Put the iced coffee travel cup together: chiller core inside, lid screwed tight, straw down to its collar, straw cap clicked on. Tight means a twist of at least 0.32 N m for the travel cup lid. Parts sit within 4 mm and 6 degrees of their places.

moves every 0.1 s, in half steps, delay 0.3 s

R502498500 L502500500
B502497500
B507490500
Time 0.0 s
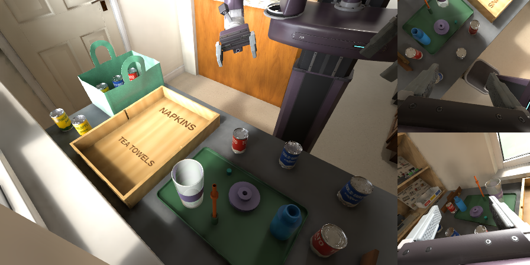C546 R529572400494518402405529511094e536493458 L598560358457590504512502599094e649454394

B514479501
B522469501
B528461501
R488504498 B532454501
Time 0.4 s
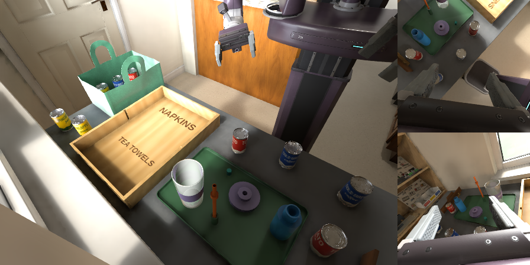C546 R528572400494518402405529511094e534493458 L598560358457590504512502599094e646454394

B536449501
L500498500 B537447501
B537447501
B536448501
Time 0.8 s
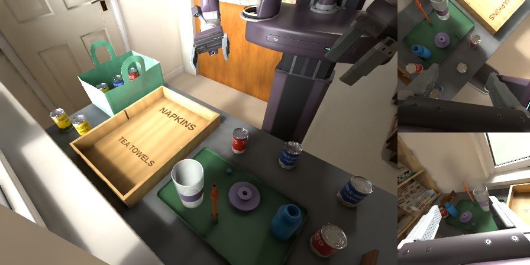C546 R505572398494518402405529511094e514493456 L574560356457590504512502599094e627454392

B533453501
B529459501
B523468501
B516477501
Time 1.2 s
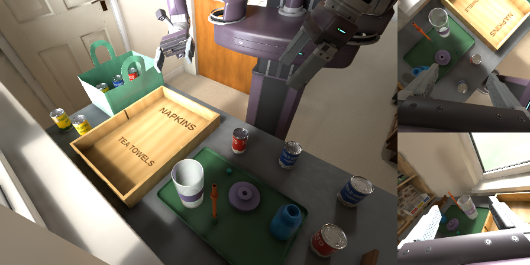C546 R480572396495518402405529510094e487493454 L550560355457590503512502599094e600454391

B508487500
hold
hold
hold
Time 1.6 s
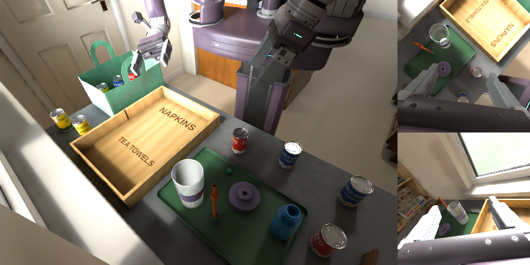C546 R462573394495518402405530510094e469493452 L531560353458590503512502599094e583454389

hold
hold
hold
hold
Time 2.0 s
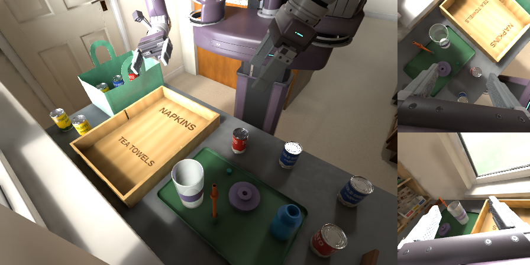C546 R463572395495518402405529510094e468493452 L532560353457590503511502599094e581454389

hold
hold
hold
R506514484502494500500 L506512488502494498500
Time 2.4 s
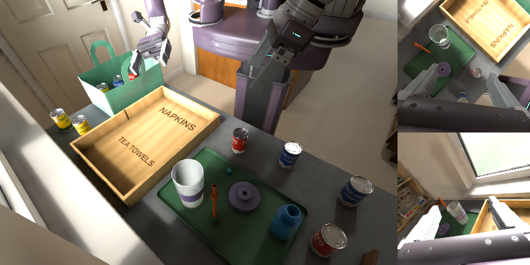C546 R462572395495518402405529510094e468493452 L531560353457590503512502599094e581454389

R511530466506488498500 L510526472502486494493
R517548446508482498500 L517540456504478490500
R521562432512476498500 L523552444504474488495
R525570424514472496500 L527560436506470486500
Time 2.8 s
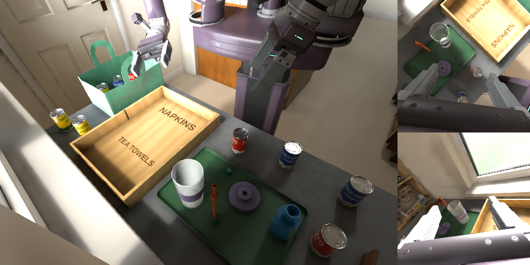C546 R463575393498519402405529508094e467494451 L533561352458591503509501600091e581454388

R527574422514470496500 L527562432506468484495
R527574424514470498500 L529562433504466484500
R527572426512470502500 L531564433504466484495
R525564434508470510500 L531562435504466484500
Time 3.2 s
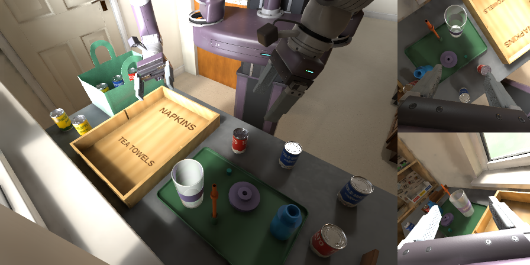C546 R467588378517527405405532492094e462502438 L537573340466594500489496599077e575458376

R523558442506472518500 L529562435504466482495
R519554444504470522500 L529562435504466482500
R519554446504470522500 L531562437504466484495
R519556446504470522500 L531562437504466484500
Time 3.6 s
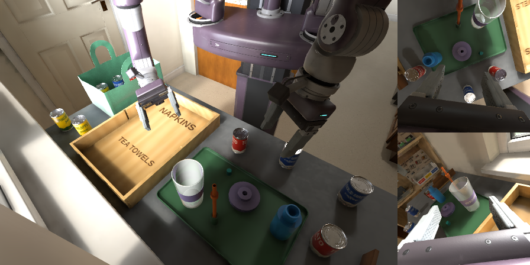C546 R472603363536534413408529473094e460514422 L543587326478598498465494593067e570466359

R519554446502470524500 L531560437502466484496
R519556446502470524500 L529556443502468484500
R517554446502470522500 L525550448502472486500
R515550450502472520500 L519538462502480490500
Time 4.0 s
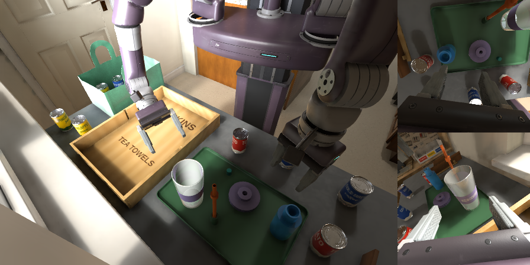C546 R476613353548541422412518456094e462523410 L549599314489599498445495584062e566478344

R513544456502476520500 L512524474500486492500
R511534468502482516500 L506510488
R506522480502488510500 L502500498498498498497
R502510492500494506500 L502498504498500500497
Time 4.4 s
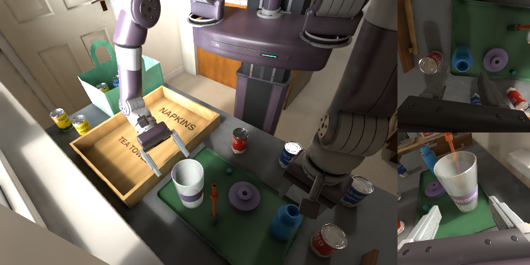C546 R480626340558551436424504435094e464533400 L554611303499600501429499570058e565489335

L502498504500500500497
L500498502
hold
hold
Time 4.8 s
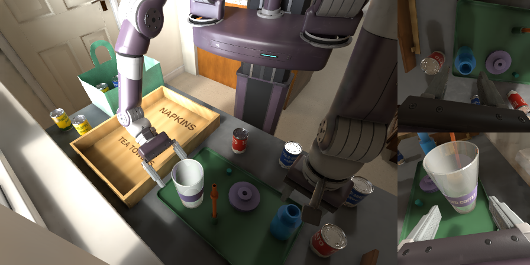C546 R481631336559555441429500429094e466537396 L554611302500600500428500569055e565491334

hold
R502498502
hold
R502496504 L502496504
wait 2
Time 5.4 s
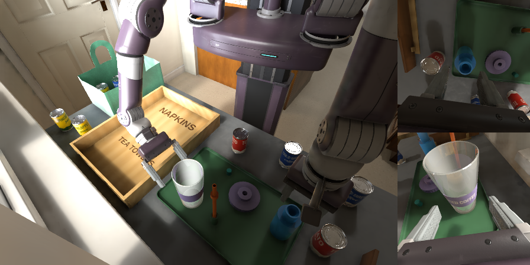C546 R481631336559555441429500429094e466537396 L554611302500600500428500569055e565491333

hold
L500516504500500500497
L498534506
L498546504
L498548504
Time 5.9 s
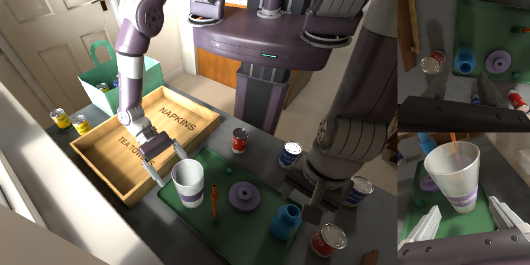C546 R481631337559555441429500429094e466537396 L554611302500600500428500569055e565491334

L498540504
L500528502
L502512502498500502497
hold
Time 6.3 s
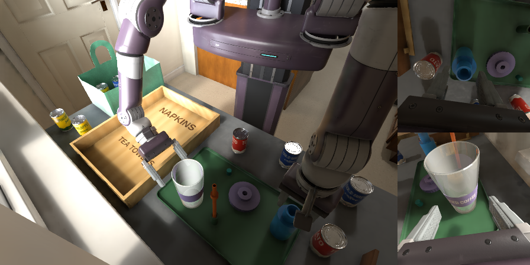C546 R481631337559555441429500429094e466537396 L554620303500600501428500569052e563498330

L500498502
L500498502500500500460
L500498502500500500460
L500498502500500500490
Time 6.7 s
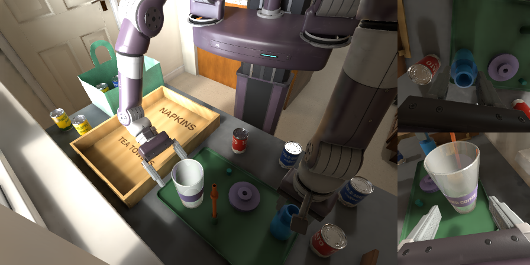C546 R481631337559555441429500429094e466537396 L554624303500600500428500569049e563501329

L500498502500500500490
L502498502500500500490
hold
hold
L500498502
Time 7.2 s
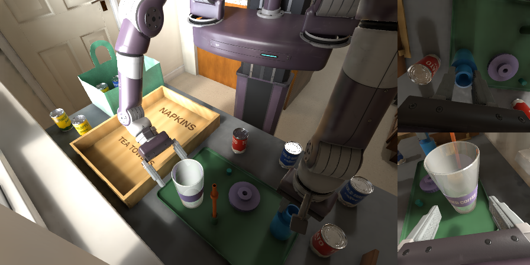C546 R481631337559555441429500429094e466537396 L554624303500600500428500569033e563501329

hold
hold
hold
L500478504500504500500
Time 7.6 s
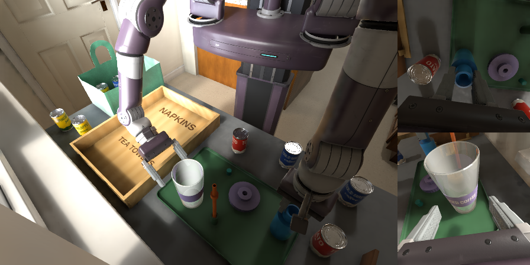C546 R481631337559555441429500429094e466537396 L554624303500600500428500569033e563501329

L496454506500510500500
L482428516500514500500
L467414529500518500500
L453410541500520500500
L445412547500520500500
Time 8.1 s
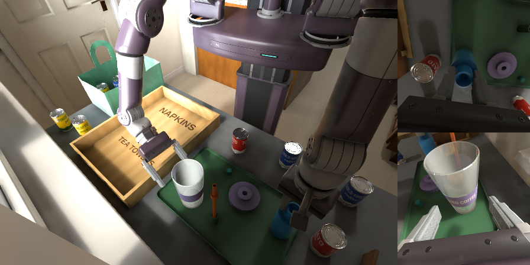C546 R481631336559555441429500429094e466537396 L553620303500600500430500571033e563497331

L439414551500520500500
L435418551502520500500
L429426547502522500500
L421432543500522500500
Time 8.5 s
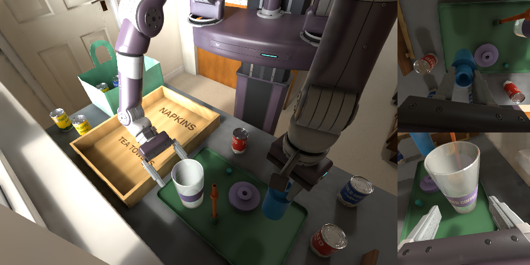C546 R481631337559555441429500429094e466537396 L544602310500600499440500580033e560483342

L409444538500522500500
L401454534500522502500
L395468528500522502500
L392478524500522502500
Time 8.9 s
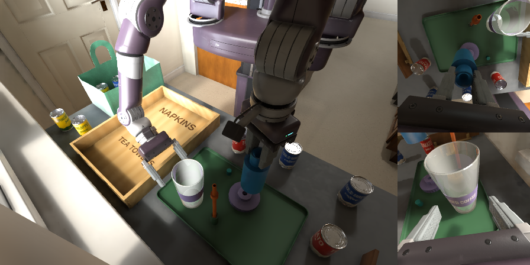C546 R481631337559555441429500429094e466537396 L531588319500600500452500588033e555473355

L396490518500520502500
L408496512500518502500
L430500509500514502500
L454500505500508502500
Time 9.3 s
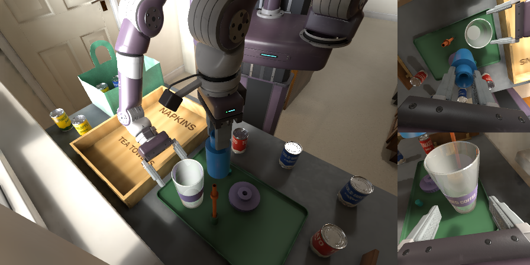C546 R481631337559555441429500429094e466537396 L510580325501600500467501594033e545474361

L478498504500504502500
hold
hold
hold
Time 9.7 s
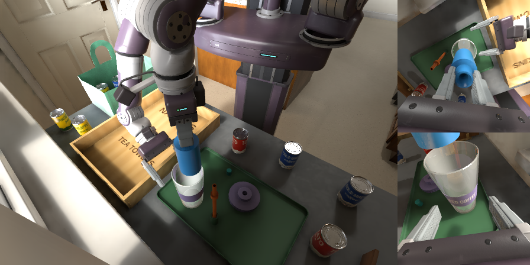C546 R481631337559555441429500429094e466537396 L492580327501600500478500598033e537480362

L502498500
hold
L502498500
L504498500
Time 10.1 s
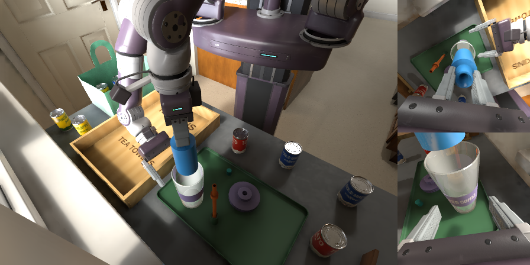C546 R481631337559555441429500429094e466537396 L491580327500600500479500598033e537481362

L504498500
hold
hold
L500516498
L498540496
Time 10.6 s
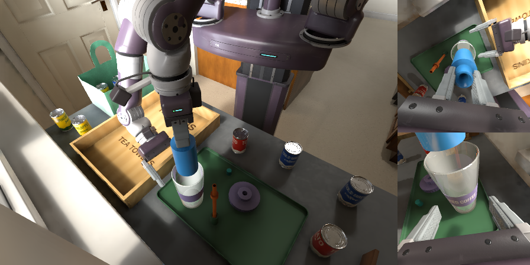C546 R481631337559555441429500429094e466537396 L491580327500600500479500598033e537481362

L498568498
R502498500 L500586500
L500598500
L502602500
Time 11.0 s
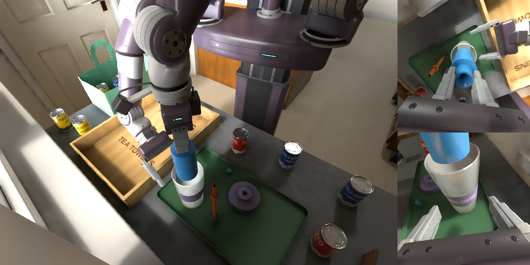C546 R481631337559555441429500429094e466537396 L490586326500600500479500598033e535484360

L502596502
L502586502
L502562500
L502544502
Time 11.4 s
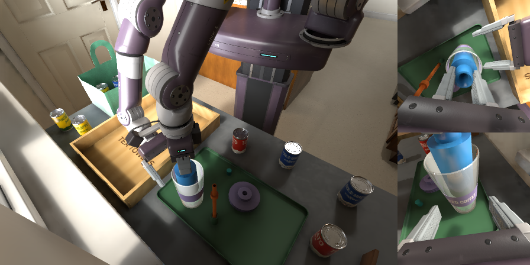C546 R481631337559555441429500429094e466537396 L490608326500600500479500598033e529496356

L502530502
L502520502
L504510500
hold
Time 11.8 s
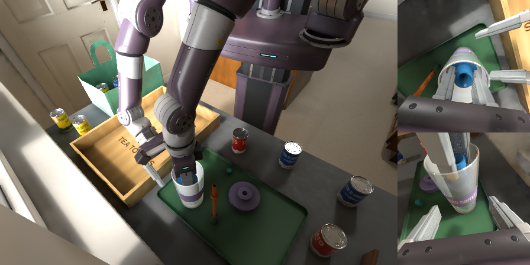C546 R481631337559555441429500429094e466537396 L490620326500600500479500598033e526507354

hold
hold
L502500502500500498514
L502500502500500500507
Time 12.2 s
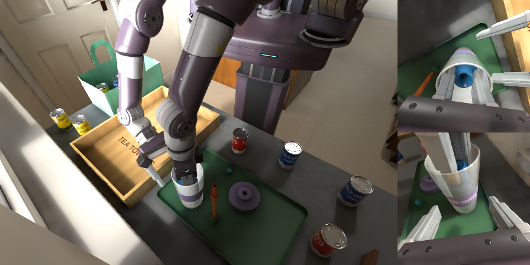C546 R481631337559555441429500429094e466537396 L490623326500600500479500598033e526510353

hold
L502498500500500500500
L502498500
hold
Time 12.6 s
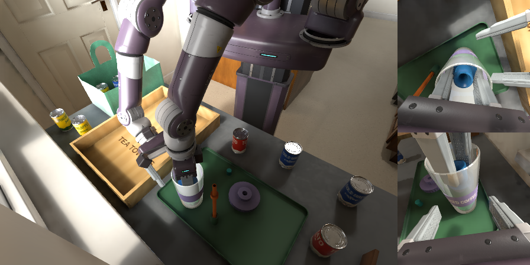C546 R481631337559555441429500429094e466537396 L490623327500600500479500598040e525510353

L502488500
L502468500
L508444504
L522426512500502500500
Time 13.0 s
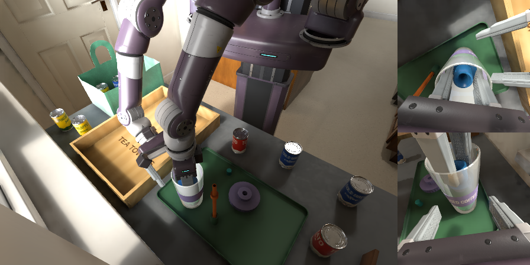C546 R481631337559555441429500429094e466537396 L490623327500600500479500598040e525510353

L544440521500506500506
L573480533500512500500
L593518536500514498506
L600542522500516498500
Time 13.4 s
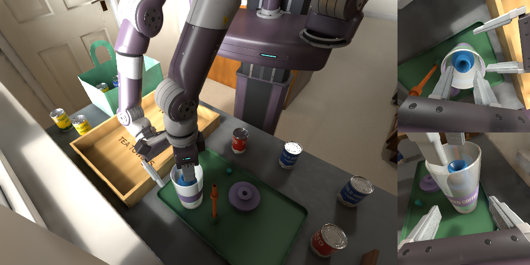C546 R481631337559555441429500429094e466537396 L491613327500600500480500598040e528501355

L596556504502516498506
R502498500 L590562488502516498500
L584562480500514500504
L576558477500512500500
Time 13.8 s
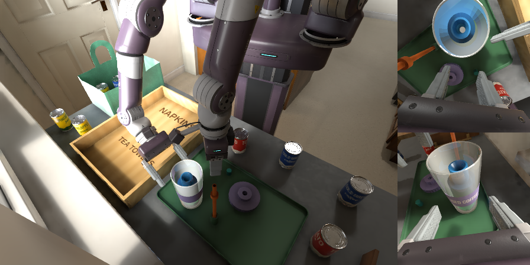C546 R481630337559555441429500429094e466537396 L508614333500600499489501599052e534493355

L560546481500510500500
L542534485498508500500
L524518490
L510508498
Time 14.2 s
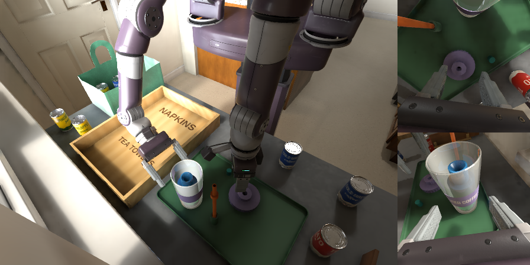C546 R481631337559555441429500429094e466537396 L526627329500600501500499600062e539501345

hold
L500498500
hold
L502498500500500500500
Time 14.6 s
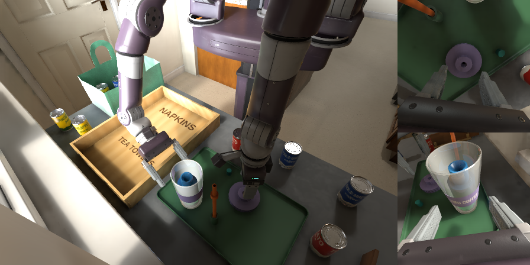C546 R481630337559555441429500429094e466537396 L532633327500600500503500600062e542506341

L502502500500500500497
L502520500
L502538502
L502550502
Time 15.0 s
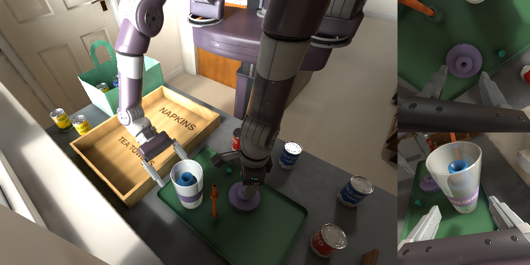C546 R481630337559555441429500429094e466537396 L532633327500600500504500600062e542506341

L500554500
L500546500
L502532502
L502516502
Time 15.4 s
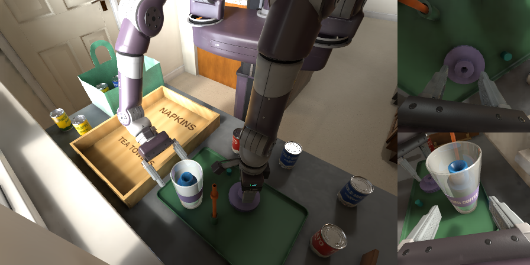C546 R481630337559555441429500429094e466537396 L532640327500600500503500600059e541513339

hold
hold
L502498502500500500460
L502498502500500500460
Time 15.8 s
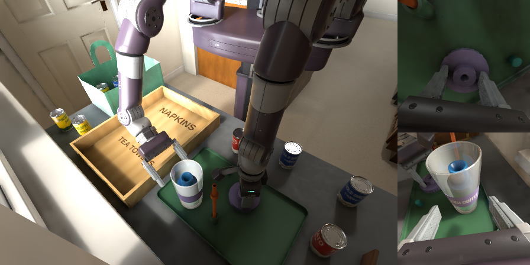C546 R481631337559555441429500429094e466537396 L532647327500600500503500600059e540520338

L500498500500500500460
L500498500500500500490
L502498502500500500490
L502498502500500500490
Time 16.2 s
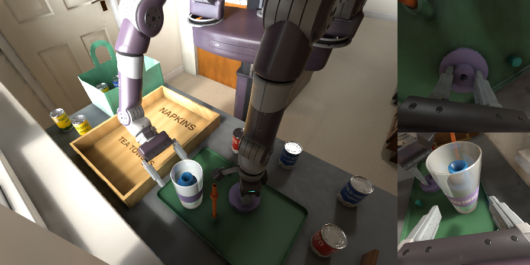C546 R481630337559555441429500429094e466537396 L532647327500600500503500600041e540520338

hold
hold
hold
hold
hold
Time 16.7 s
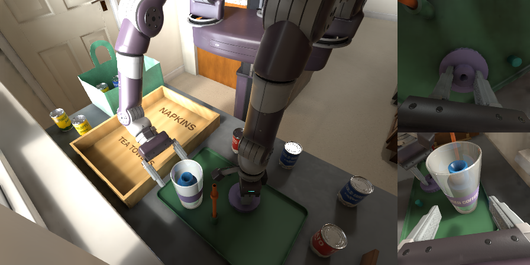C546 R481630337559555441429500429094e466537396 L532647327500600500504500600041e540520338

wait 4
R510504492 L500476504500498500500
R520512482 L498452508500494500500
R530516477 L488428516500490500500
R532518475 L478412526500486500500
R532518473 L469402533500484500500
R528518473 L463402539502484498500
R522512478 L455402537502484498500
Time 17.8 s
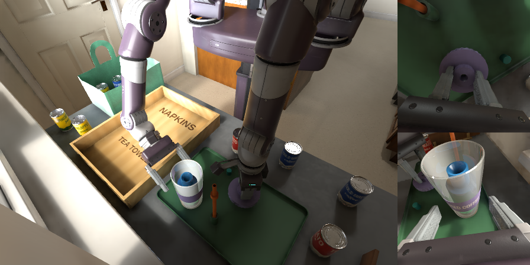C546 R485633333559555441429500429094e468540394 L531639328500600500499500600041e540511340

R516508486500502500460 L447404529502482500500
R508504494500500500460 L436414509502480500500
R504500500500500500460 L424428485502480500500
R502500500500500500490 L415452458502478500500
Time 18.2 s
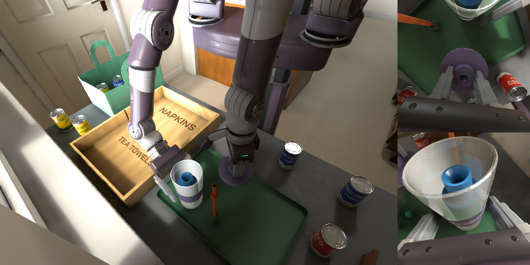C546 R491637327559555441430500429094e473544391 L523618335500600499487501599041e539493352

R502500500500500500490 L415472438500480500500
R502500500500500500490 L423488431500482500500
L435498433498486502500
L453504447498490502500
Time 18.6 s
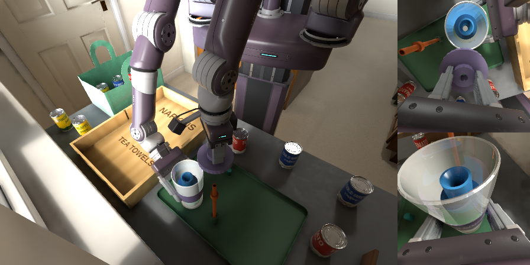C546 R491637327559555441429500429077e473545390 L507603332500600500473500596041e537487357

L469502463498494502500
L486500482498496502500
hold
L502500502
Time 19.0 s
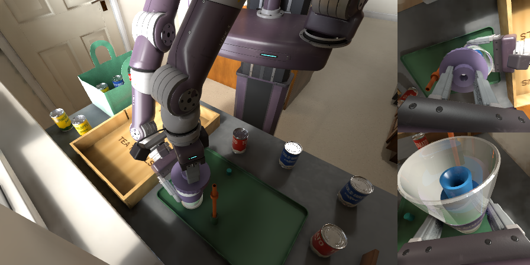C546 R491637327559555441429500429077e473545390 L493602319501600501462500593041e532497352

hold
hold
hold
L502502518
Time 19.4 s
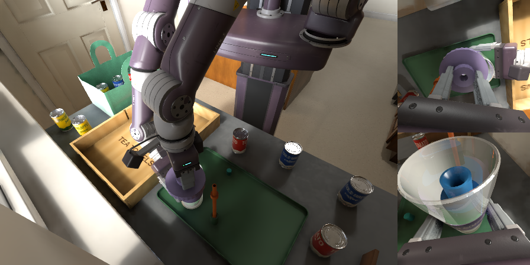C546 R491637327559555441429500429077e473545390 L491603316500600500461500592041e531499352

L499506536
L499510544
L499510540
L501512530
L502510516
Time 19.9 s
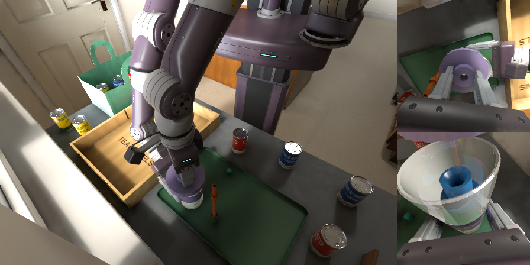C546 R491637327559555441429500429077e473545390 L491604320500600500461500592041e531498353

L502510506
L502510502
L502510502
L502510502
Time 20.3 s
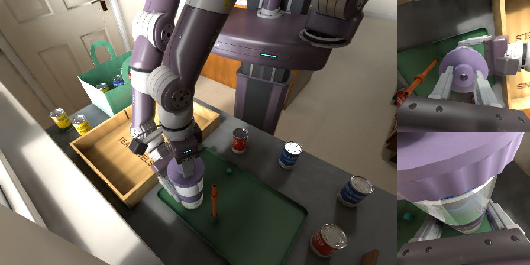C546 R491637327559555441429500429077e473545390 L490606326500600500461500592041e529498356

hold
hold
hold
L502502500
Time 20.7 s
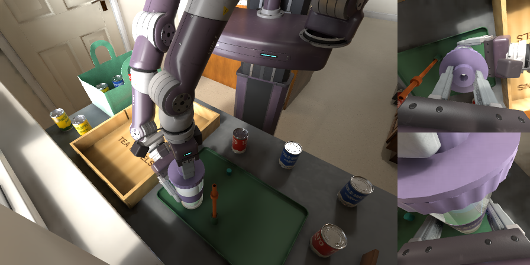C546 R491637327559555441429500429077e473545390 L490609326500600500461500592041e529499355

L502506500
L502508500
L500508502500508502500
L502508502502546502500
L502500500500586502500
R502500502500500502500 L502498502500606500500
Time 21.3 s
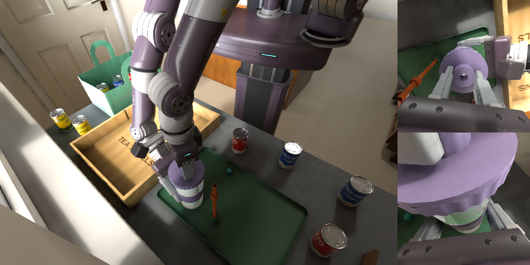C546 R492637327559555441429500429077e473545390 L490609326501600500461501592041e528500355

L500498502498610500500
L500498500498612500500
L500498500498612500500
L500498500498610500500
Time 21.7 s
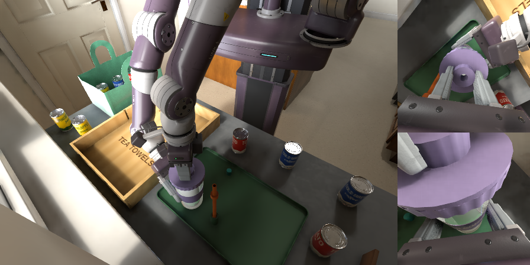C546 R491637327559555441429500429077e473545390 L490611326500600500512500599041e528501355

L500498500498610500500
L500498500498610500500
L500496500498610502500
L500496500498610502500
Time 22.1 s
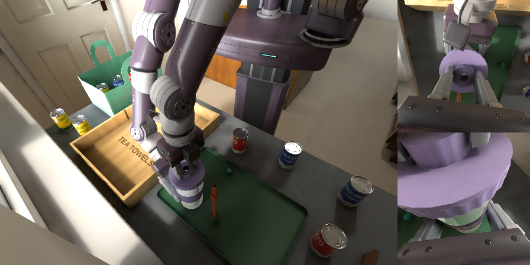C546 R491637327559555441429500429077e473545390 L490611327500600501581499559041e528501355

L500496500498610502500
L500496500498610502500
R504500502 L500496500498610502500
L500496500500610502500
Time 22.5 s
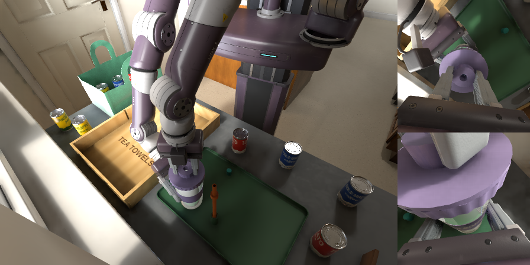C546 R491637327559555441429500429077e473545390 L490611326500600500598500482041e528501355

L500496500500610502500
L500496502500610502500
L500496502498610502500
L500496502500610502500
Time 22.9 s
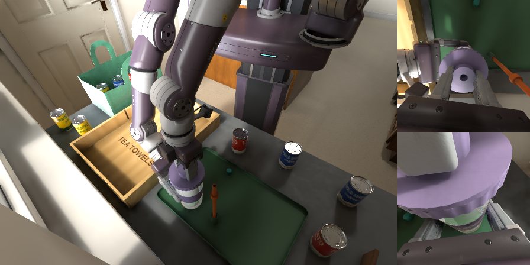C546 R491637326559555441429500429077e473545390 L490611326501600500554500416041e528501355

L500496502500610500500
L500494502500608500500
L500494502500610502500
L500494502500612502500
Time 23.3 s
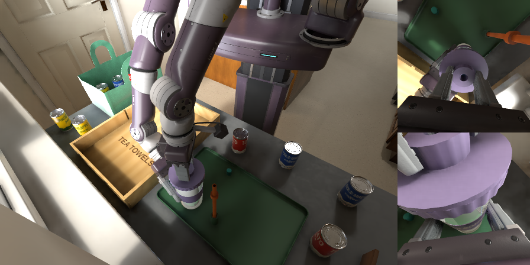C546 R491637327559555441429500429077e473545390 L490611326500600500476500403041e529501355

L500494500500610502500
L500494500500610502500
L500494502500606502500
L500494502498588502500
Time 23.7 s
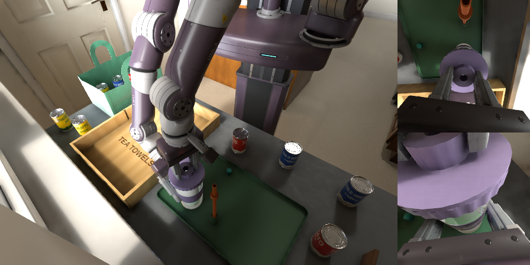C546 R491637327559555441429500429077e473545390 L490611326500600500413500451041e528501355

L500494502498564502515
L502494500500534502511
hold
L504500502
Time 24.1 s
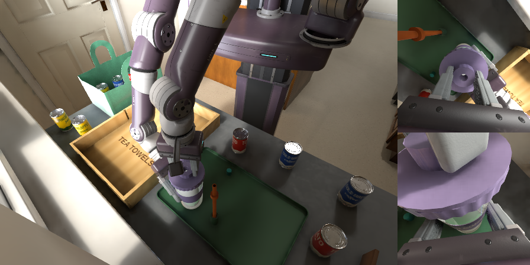C546 R491637327559555441429500429077e473545390 L490611326501600500403501523041e528501355

L502500502500492500500
L502500502500458500500
L502498502500418500500
L502498502500398500500
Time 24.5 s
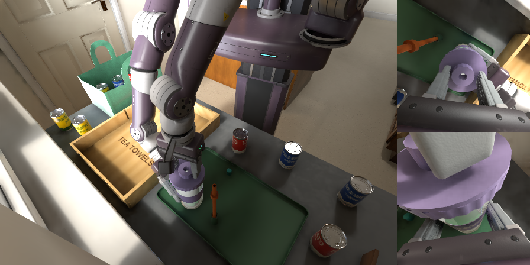C546 R491637327559555441429500429077e473545390 L490611326500600500407500538052e529501355

L502498502500394500500
L502498502500396500500
L502498500500396500500
L502498500500396500500
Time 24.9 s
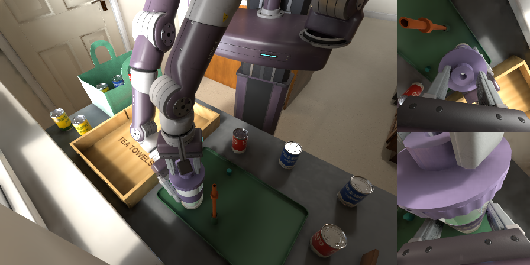C546 R491637327559555441429500429077e473545390 L490611326500600500401500489052e529501355

L504498502500396502500
L502498502500396502500
L502498500500396500500
L502500500500396500500
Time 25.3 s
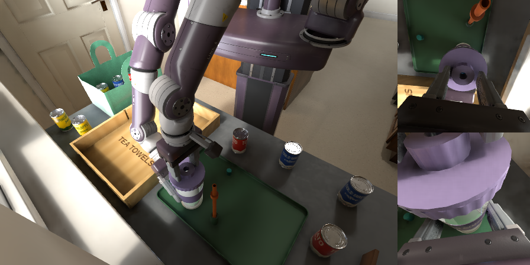C546 R491637327559555441429500429077e473545390 L490611326500600500430500429052e529501356

L502498502500396500500
L502498502500396502500
L502498502500394502500
L502498500502394500500
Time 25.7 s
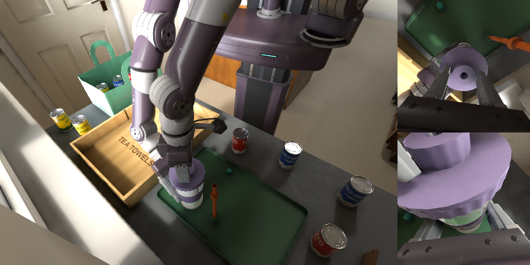C546 R491637327559555441429500429077e473545390 L490611326500600500499500400052e529501356

L502498500502396500500
L504500502500396502500
L504498502500396502500
L502498502500394500500
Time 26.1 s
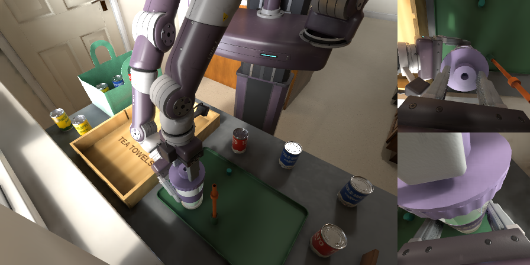C546 R491637327559555441429500429077e473545390 L490611326500600500576500435052e529501356

L500498502500398500500
L502498502500416500500
L502498500500440502500
L502498500500468502500
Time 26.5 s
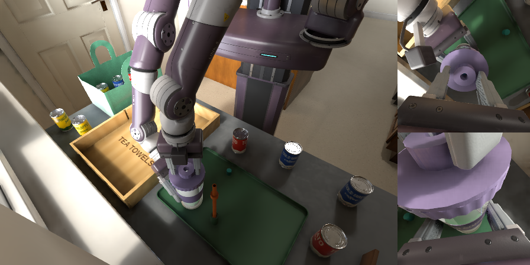C546 R491637327559555441429500429077e473545390 L490611326500600500600500507052e529501356

hold
hold
L502498502500500500460
L502498502500500500460
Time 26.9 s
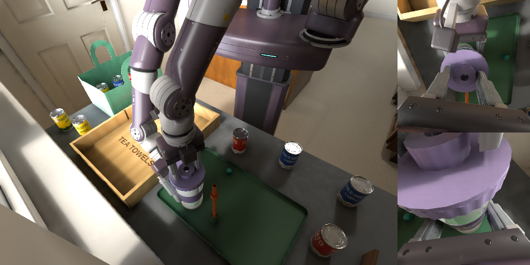C546 R491637327559555441429500429077e473545390 L490611326500600500587500550052e529501356

L500498500500500500460
hold
hold
hold
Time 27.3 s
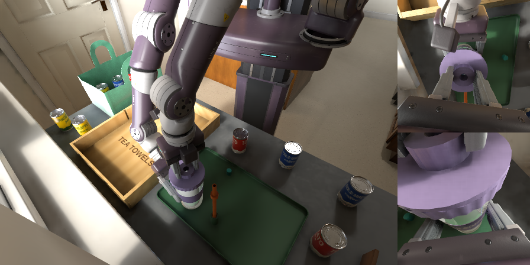C546 R491637327559555441429500429077e473545390 L490611326500600500586500552040e529501356

L502498500498544500500
L502498500498586500500
L500498500500604500500
L500498500500606500500
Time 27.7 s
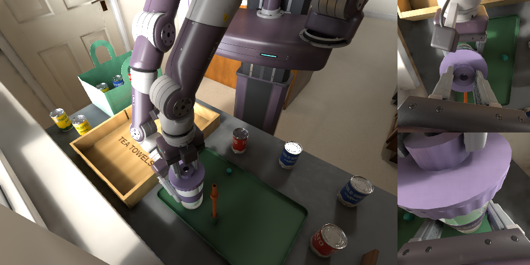C546 R491637326559555441429500429077e473545390 L490611326500600500587500549040e529501356

L500498500498606500500
L500498500498604500500
L500498500498606500500
L500498500498606500500
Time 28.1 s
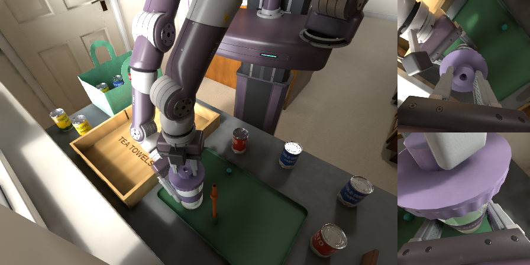C546 R491637326559555441429501429077e473545390 L490611326500600501599500485040e529501356

L498498500498606500500
L498498500498606500500
L498498500498606502500
L500498500500606502500
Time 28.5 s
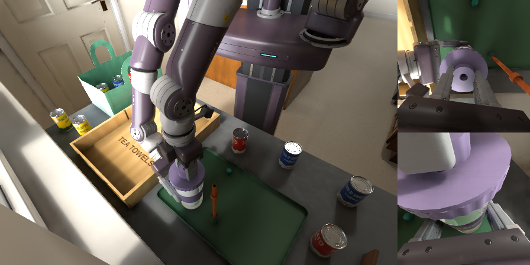C546 R491637327559555441429500429077e473545390 L491611326500600500553500415040e529502356

L498498500500606502500
L498498500498606502500
L498498502498604502500
L498498502498606502500
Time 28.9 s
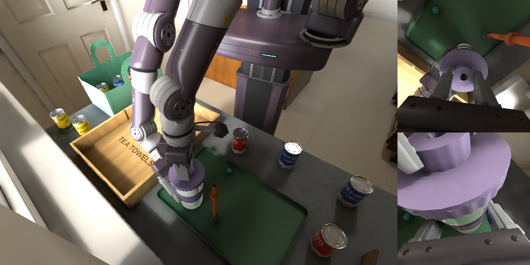C546 R491637327559555441429500429077e473545390 L491611326501600501488501401040e529502356

L498498502500606502500
L500498502500604502500
L500498502500594502500
L500498502500580502500
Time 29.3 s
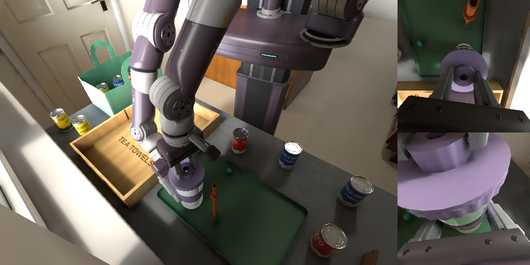C546 R491637327559555441429500429077e473545390 L490611326501600500416501445040e529502356

L500498502500562502500
L500498502500548502500
L500498502500538502500
L500498502500528502500
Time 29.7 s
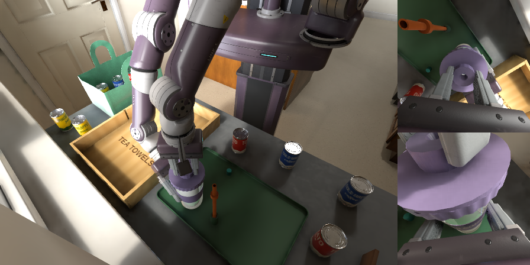C546 R491637327559555441429500430077e473545390 L490611326501600500400501500040e529502356

L500498502500518502500
hold
hold
R502498502500500500500
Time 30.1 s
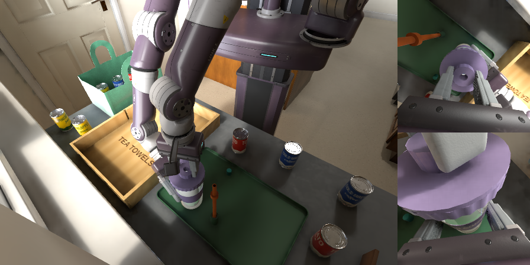C546 R491637327558555440428500430077e474545390 L490611326501600500404501527040e529502356

hold
hold
hold
R502498502500500500500
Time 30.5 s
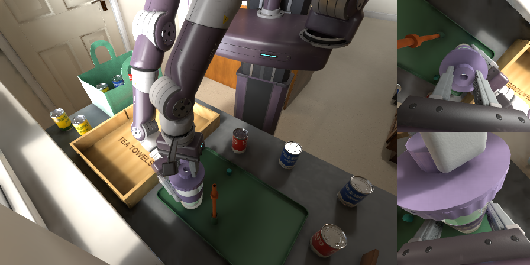C546 R491637327557555439427500431077e474545391 L490611326501600500404501529040e529502356

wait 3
R502498502500498500518 L502498502500500502515
L502498502500500502512
hold
hold
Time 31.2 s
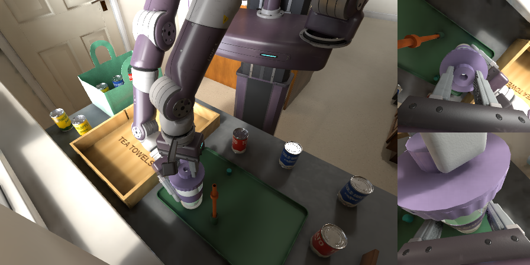C546 R491637327557555439427500432077e474544391 L490611326501600500404500530040e529502356

hold
R496494508500498500500 L500494500500488502500
R486486520500496500500 L500486500498470506500
R471476533500496500500 L500476502498448510500
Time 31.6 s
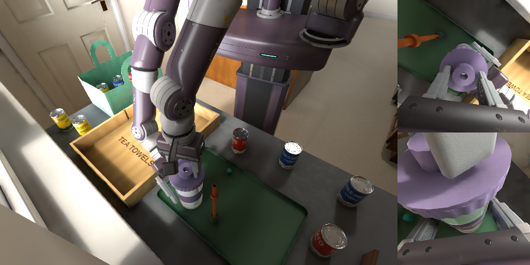C546 R491637327558555440428500431094e474545391 L490611326500600500404500530052e529502356

R457468549500498500493 L500468502500426514500
R463466569500496500500 L502464500502412516500
R478468586502492500488 L506462498504404518500
R506476592502486502500 L512462496506400520500
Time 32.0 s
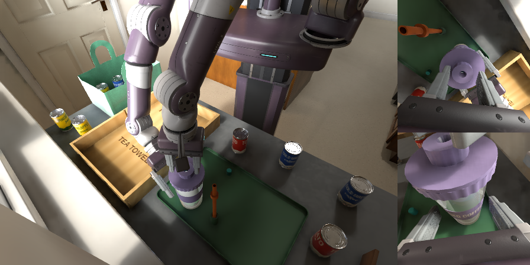C546 R488635330559555441429500430094e471542392 L490609326496600499400496509052e531499356

R534486591502480502486 L514464494510400522500
R563500569502478500500 L516466492514402524500
R585514540502478500490 L520466492518404526500
R600524514502478500500 L520466490520404526500
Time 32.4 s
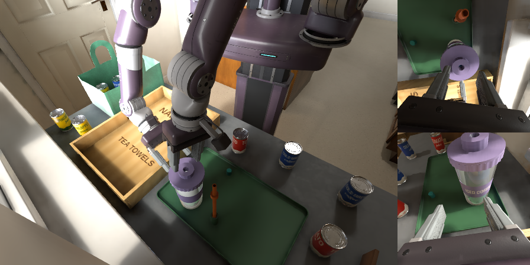C546 R483629347561556444433499426075e465533400 L490601325485599494419484443052e536490358

R600528496502480502492 L520466490522406526497
R594528490502482502500 L522468490525408528500
R582526487500486500497 L522472492527408530500
R564520487500490500500 L522478492531408531500
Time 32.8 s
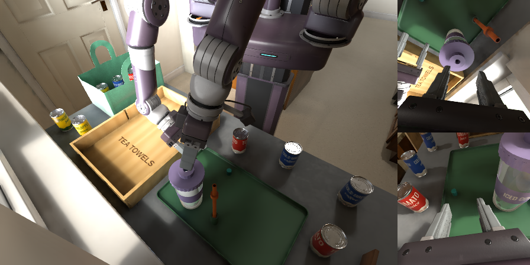C546 R499631356569556454445500417051e470532399 L494594324473596489481484403052e543483359

R544512491500492500500 L520484492533410531500
R524506494 L520490490535414533500
R510502498 L520496490539414535500
L520500490541416537500
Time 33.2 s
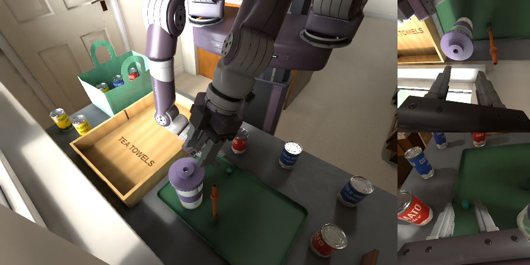C546 R516637354573558463454500411040e481537393 L498588321461591484550507414049e551479361

L520502490543416537497
L522506490547418537497
L522508490549420539500
L520510490551422539500e514516486
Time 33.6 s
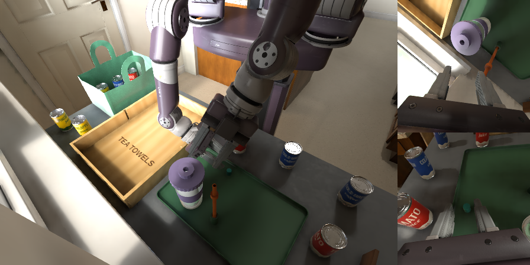C546 R519638353574557464456500410040e483538392 L503587319450585481584542466049e558482363

L520512490553424539500e508516478
L522516490555428541500
L522518490557430541500
L522518490559432543500
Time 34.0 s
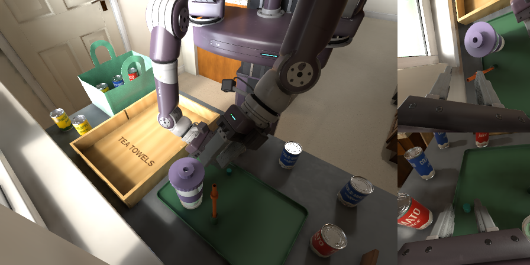C546 R519638353574557464456500410040e483538392 L508589316440576476563564544046e563485362

L522520492561434543500
L522522492559438543500
L518520492555446539500
L516516494547458533500
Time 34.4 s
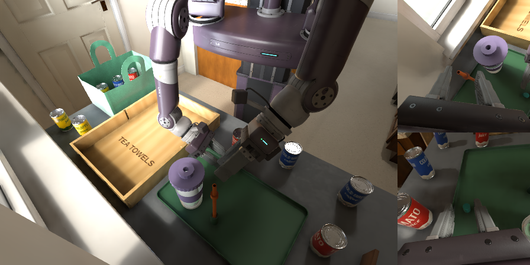C546 R519638353573557464456500410040e483538392 L512593314432568473516550585046e565490356

L512512498534472523500
L506506500518484512500
hold
hold
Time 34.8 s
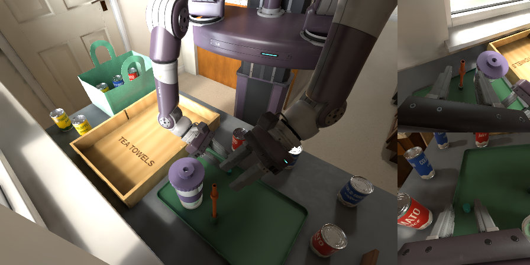C546 R519638353573557464456500410040e483538392 L516598312425559470467506594046e567496349

hold
hold
R510506494500500500492 L490510498500500500484
R520514488500500500490 L480522494
R520520488 L468522487
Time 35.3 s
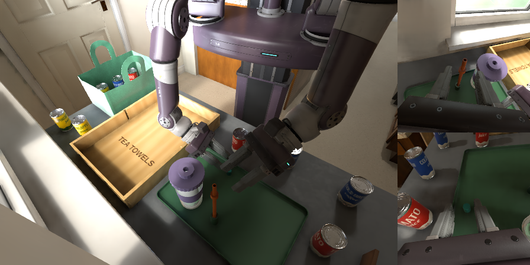C546 R519638353573557464456500410040e483538392 L516599312424557469463500593046e567498347

R516520490 L462516485
R514522494 L466510489
R512524496498500500500 L476506494
R508522498 L488502498
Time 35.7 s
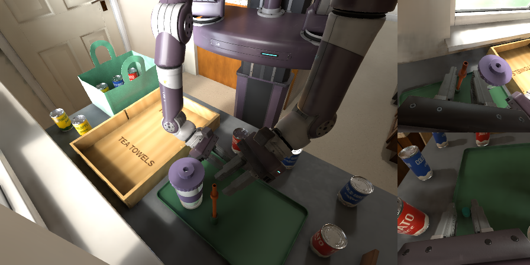C546 R522641351574557464456501410030e485541391 L512602310424557469463500593030e564502346

R508516498
R506508500
hold
hold
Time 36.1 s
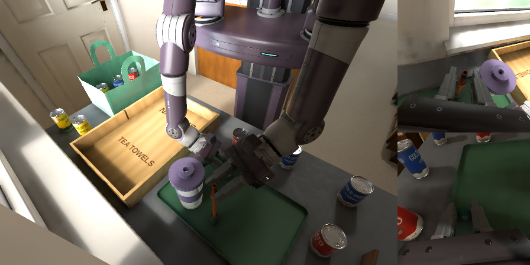C546 R524646349574557464456500410030e487547390 L507605308424557469463500593030e561504346

R500498502500500500470 L500498502500500500470
hold
R500498502
hold
hold
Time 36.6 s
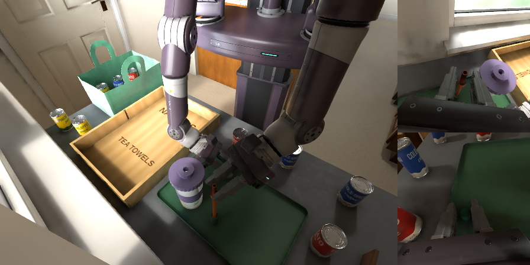C546 R525647349574557464456500410018e488548390 L507605308424558469462500593021e561504346

hold
R498478502 L502478504
R496456502500502500500 L502452504
R484436502500508500500 L500424504
R470424501500516500500 L498408508500502500500
R454416499500524500500 L492394512500506500500
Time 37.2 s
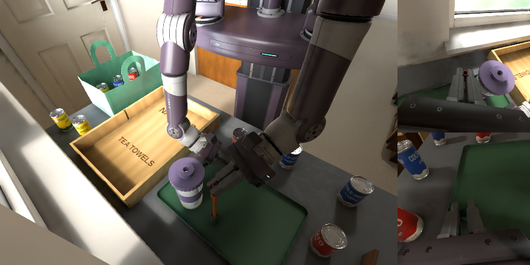C546 R525646349574557464456500410017e488546390 L507603308424558469462500593008e561503346

R444416499500532498500 L486392518500510500500
R436416497500536498500 L480392522500514500500
R434416497500536498500 L476392528500516500500
R432416497500536500500 L463400539500518502500
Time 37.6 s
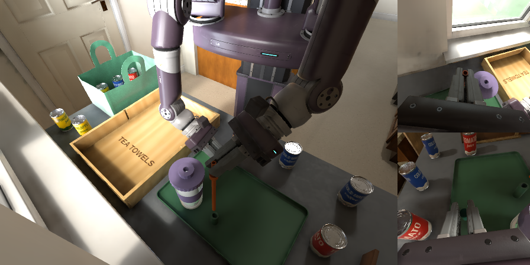C546 R519630349568558456446500416017e485531393 L506585309424557470464500593008e564488353

R432418499500536500500 L451418551502518500500
R432418501500536500500 L443450557502516500500
R434418499498536498500 L443480555500512502500
R438424499498534500500 L459502541500508502500
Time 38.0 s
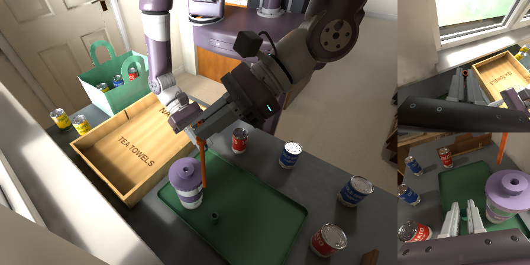C546 R505613348554558439425500433017e482513402 L501563315421557478473501596008e567473364

R444432499500530500500 L478514524
R460450499500522500500 L494512510
R474466500500514500500
R488482500500508500500
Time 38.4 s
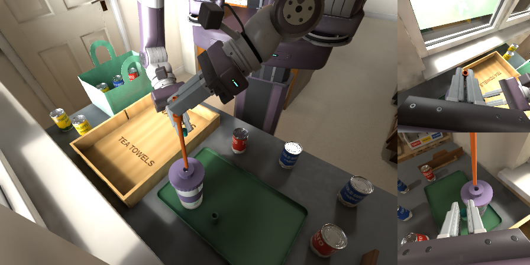C546 R489595348535557426410499457017e482499411 L489558325420558485482500598008e564470369

hold
R502498502 L500498502
hold
hold
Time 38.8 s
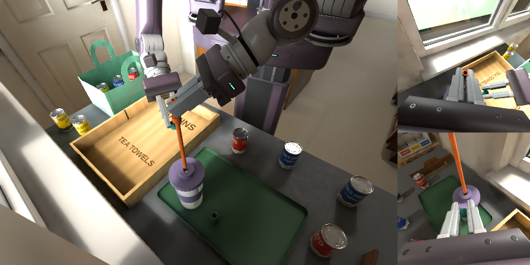C546 R484589347528557423406500466017e484492415 L489559326419557486482500598008e563471369

L504502500
L504508500
L504510500
L502510500
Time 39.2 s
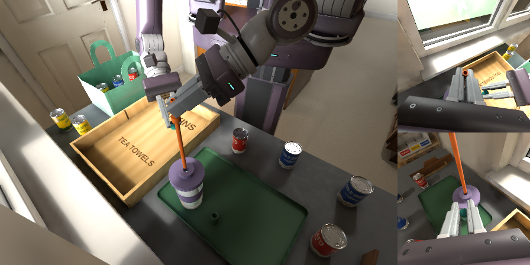C546 R484589348528557423406500466017e484492416 L488559326419557486482500598008e563471369

L502508500
L502508502
L502504502
hold
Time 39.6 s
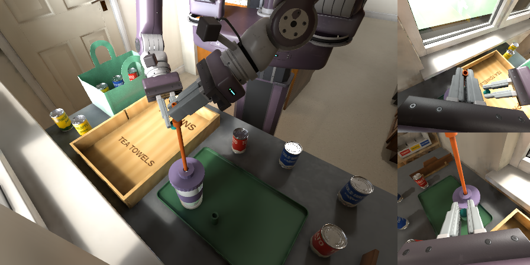C546 R484589348528557423406500466017e484492416 L489562326419557486482500598008e562472367

hold
L500518502
L500540502
L500562500
L502580498
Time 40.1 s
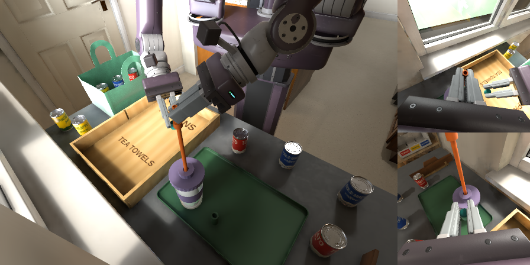C546 R484589348528557423406500466017e484492416 L489563326419557486482500598008e562473367

L502594500
L502598500
L502592500
L502580500
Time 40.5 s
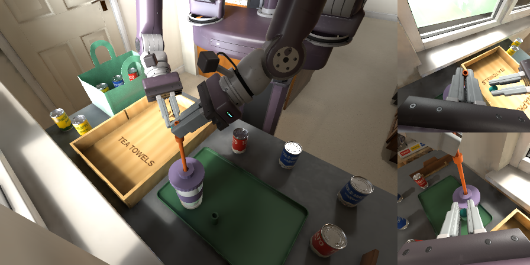C546 R484589348528557423406500466017e484492416 L489573326419558486483500598008e558481362

L502560502
L502540502
L502526502
L502520502
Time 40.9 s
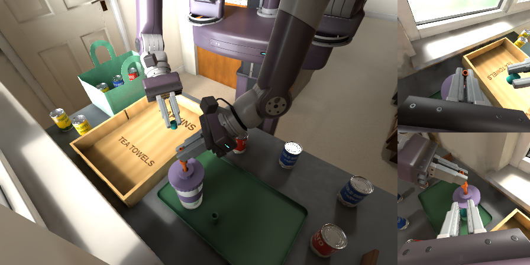C546 R484589348528557423406500466017e484492416 L489595325419557486483499599008e552497355

hold
L502502500
hold
R500498500
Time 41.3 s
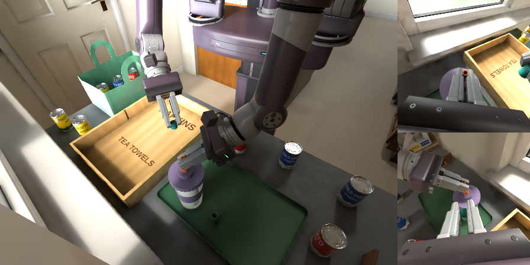C546 R484589348528557423406500466017e484492416 L489602326419557486482500598008e551503353

L500498500
hold
hold
L502500502
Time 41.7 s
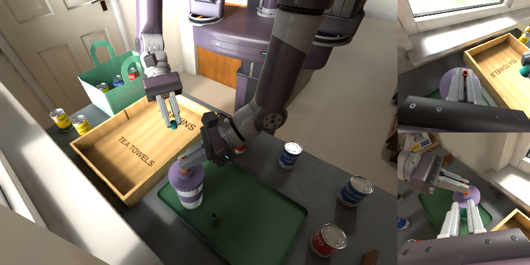C546 R484589348528557423406500466017e484492415 L489602326419557486483499598008e551503352

hold
L502498502
L500498500
hold
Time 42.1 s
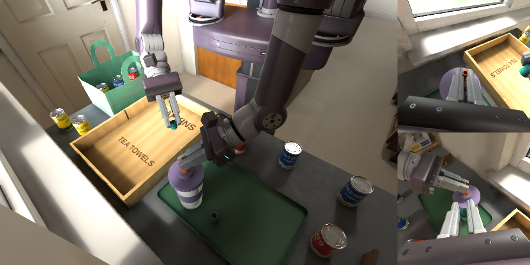C546 R484589348528557423406500466017e484492416 L489602326419557486482500598008e551503353

hold
hold
L502498502500500500528
hold
hold
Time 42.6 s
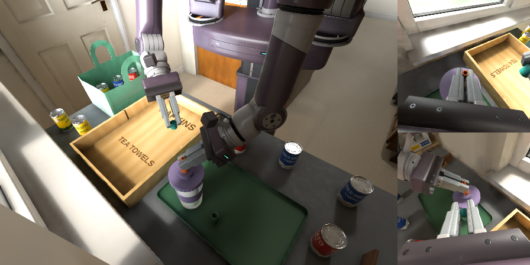C546 R484589348528557423406500466017e484492416 L489602326419558486482500598008e551503353

hold
hold
L514492504
L530482507
R506498488 L548468509
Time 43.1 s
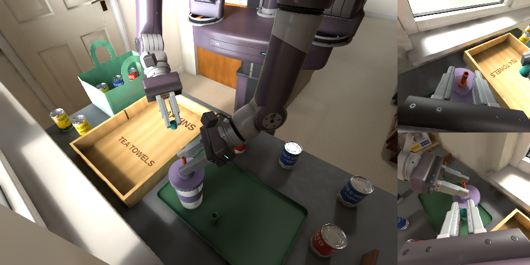C546 R484589347528557423406500466017e484492416 L489602326420558486482499598036e551503353

R512498472 L564456511
R517498458 L570452513
R519498450 L566456513
R515498456 L552464509
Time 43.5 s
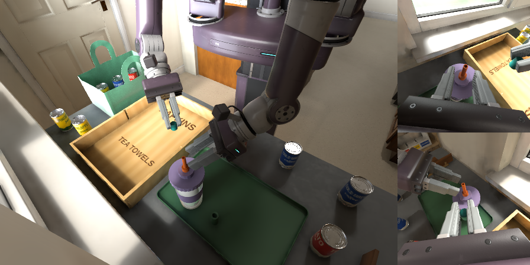C546 R484589346528557423406500466017e484492415 L496597327420558486482500598036e554499353

R511498468 L534474507
R506498482 L516486504498502500500
L506494504
L502498502500500500500
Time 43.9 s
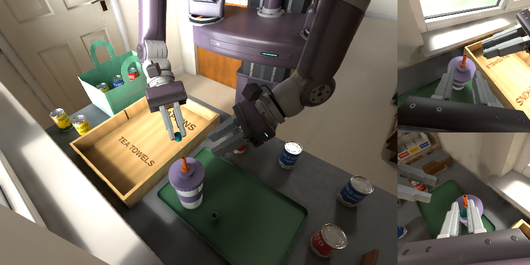C546 R488589336528558423406500466017e486494410 L508589329419557486482500598036e564489356

hold
hold
R504498488
R510500472
R515500460
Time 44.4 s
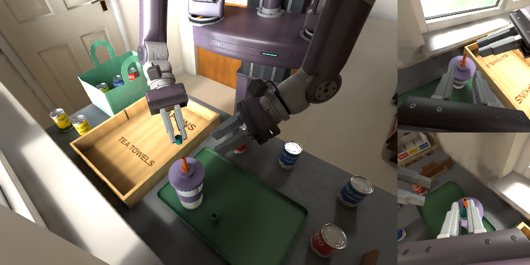C546 R488589335528558423406500466017e487495409 L510588329419557486483500598036e566488356

R515502458
R511504468
R506508484
R502508496
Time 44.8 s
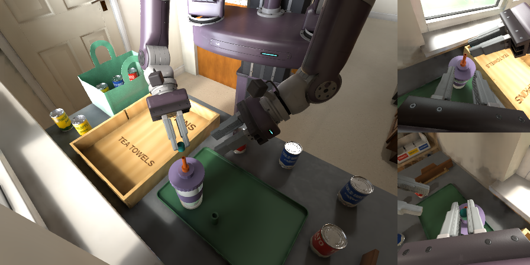C546 R490589328528558423406500466017e488496406 L510588329419557486483500598036e566488356

R502512502
R500514502
R500516502
R500516502500500498500
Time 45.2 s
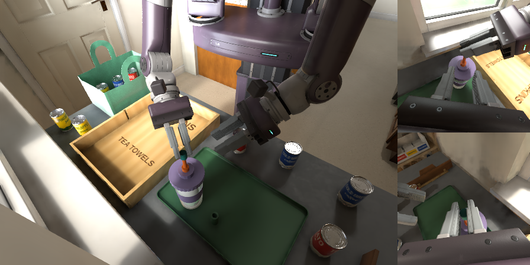C546 R491591324528558423406500466017e488498403 L510588329419557486483500598036e566488356

R502514502
R502514504
hold
hold
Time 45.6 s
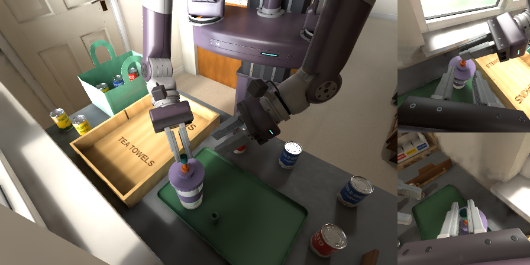C546 R491594324528557423406500466017e488501402 L510588329419557486483500598036e566488356

hold
R502504502502500500527
R500498506
R496484514
R491468530
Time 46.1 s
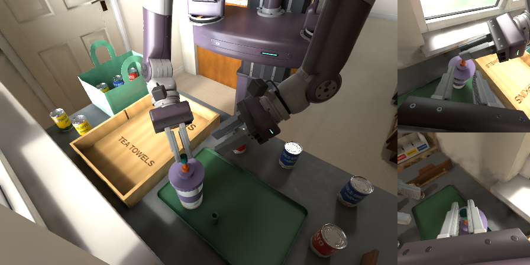C546 R491594324528556422406500466017e487502401 L510588329419557486483500598036e566488356

R485454548
R481444562
R479442564
R481446558
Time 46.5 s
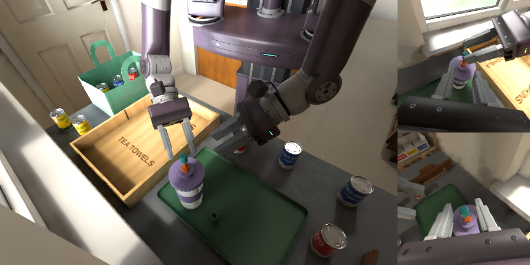C546 R490592327528557423406500466044e487499404 L510588329419557486483500598036e566488356

R485460544
R491472530
R498486514
R500494506
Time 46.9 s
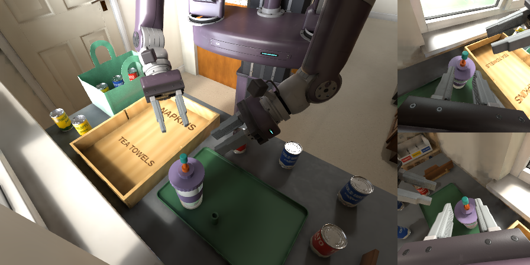C546 R486581340528557422406500466044e487488415 L510588329419557486483500598036e566488356

hold
hold
hold
hold
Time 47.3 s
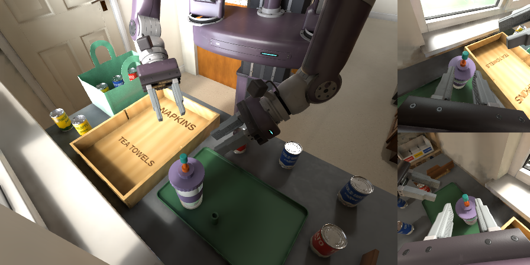C546 R485577343528557423406500466044e487485418 L510588329419557486483500598036e566488356

hold
hold
hold
hold
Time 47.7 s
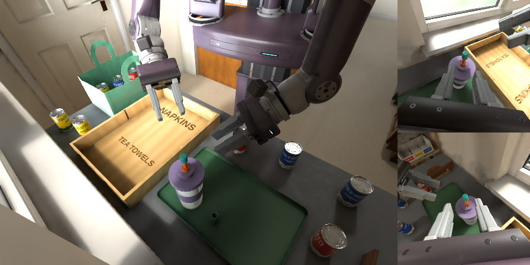C546 R484577343528557423406500466044e487484418 L510588329419557486483500598036e566488356

hold
hold
hold
hold
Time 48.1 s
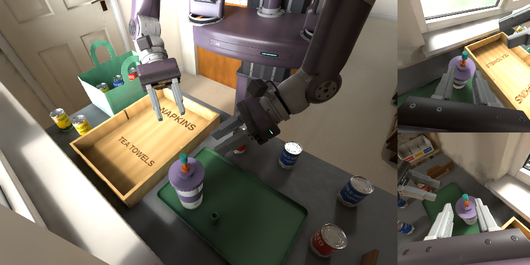C546 R485577343528557423406500466044e487484418 L510588329419557486483500598036e566488356

done
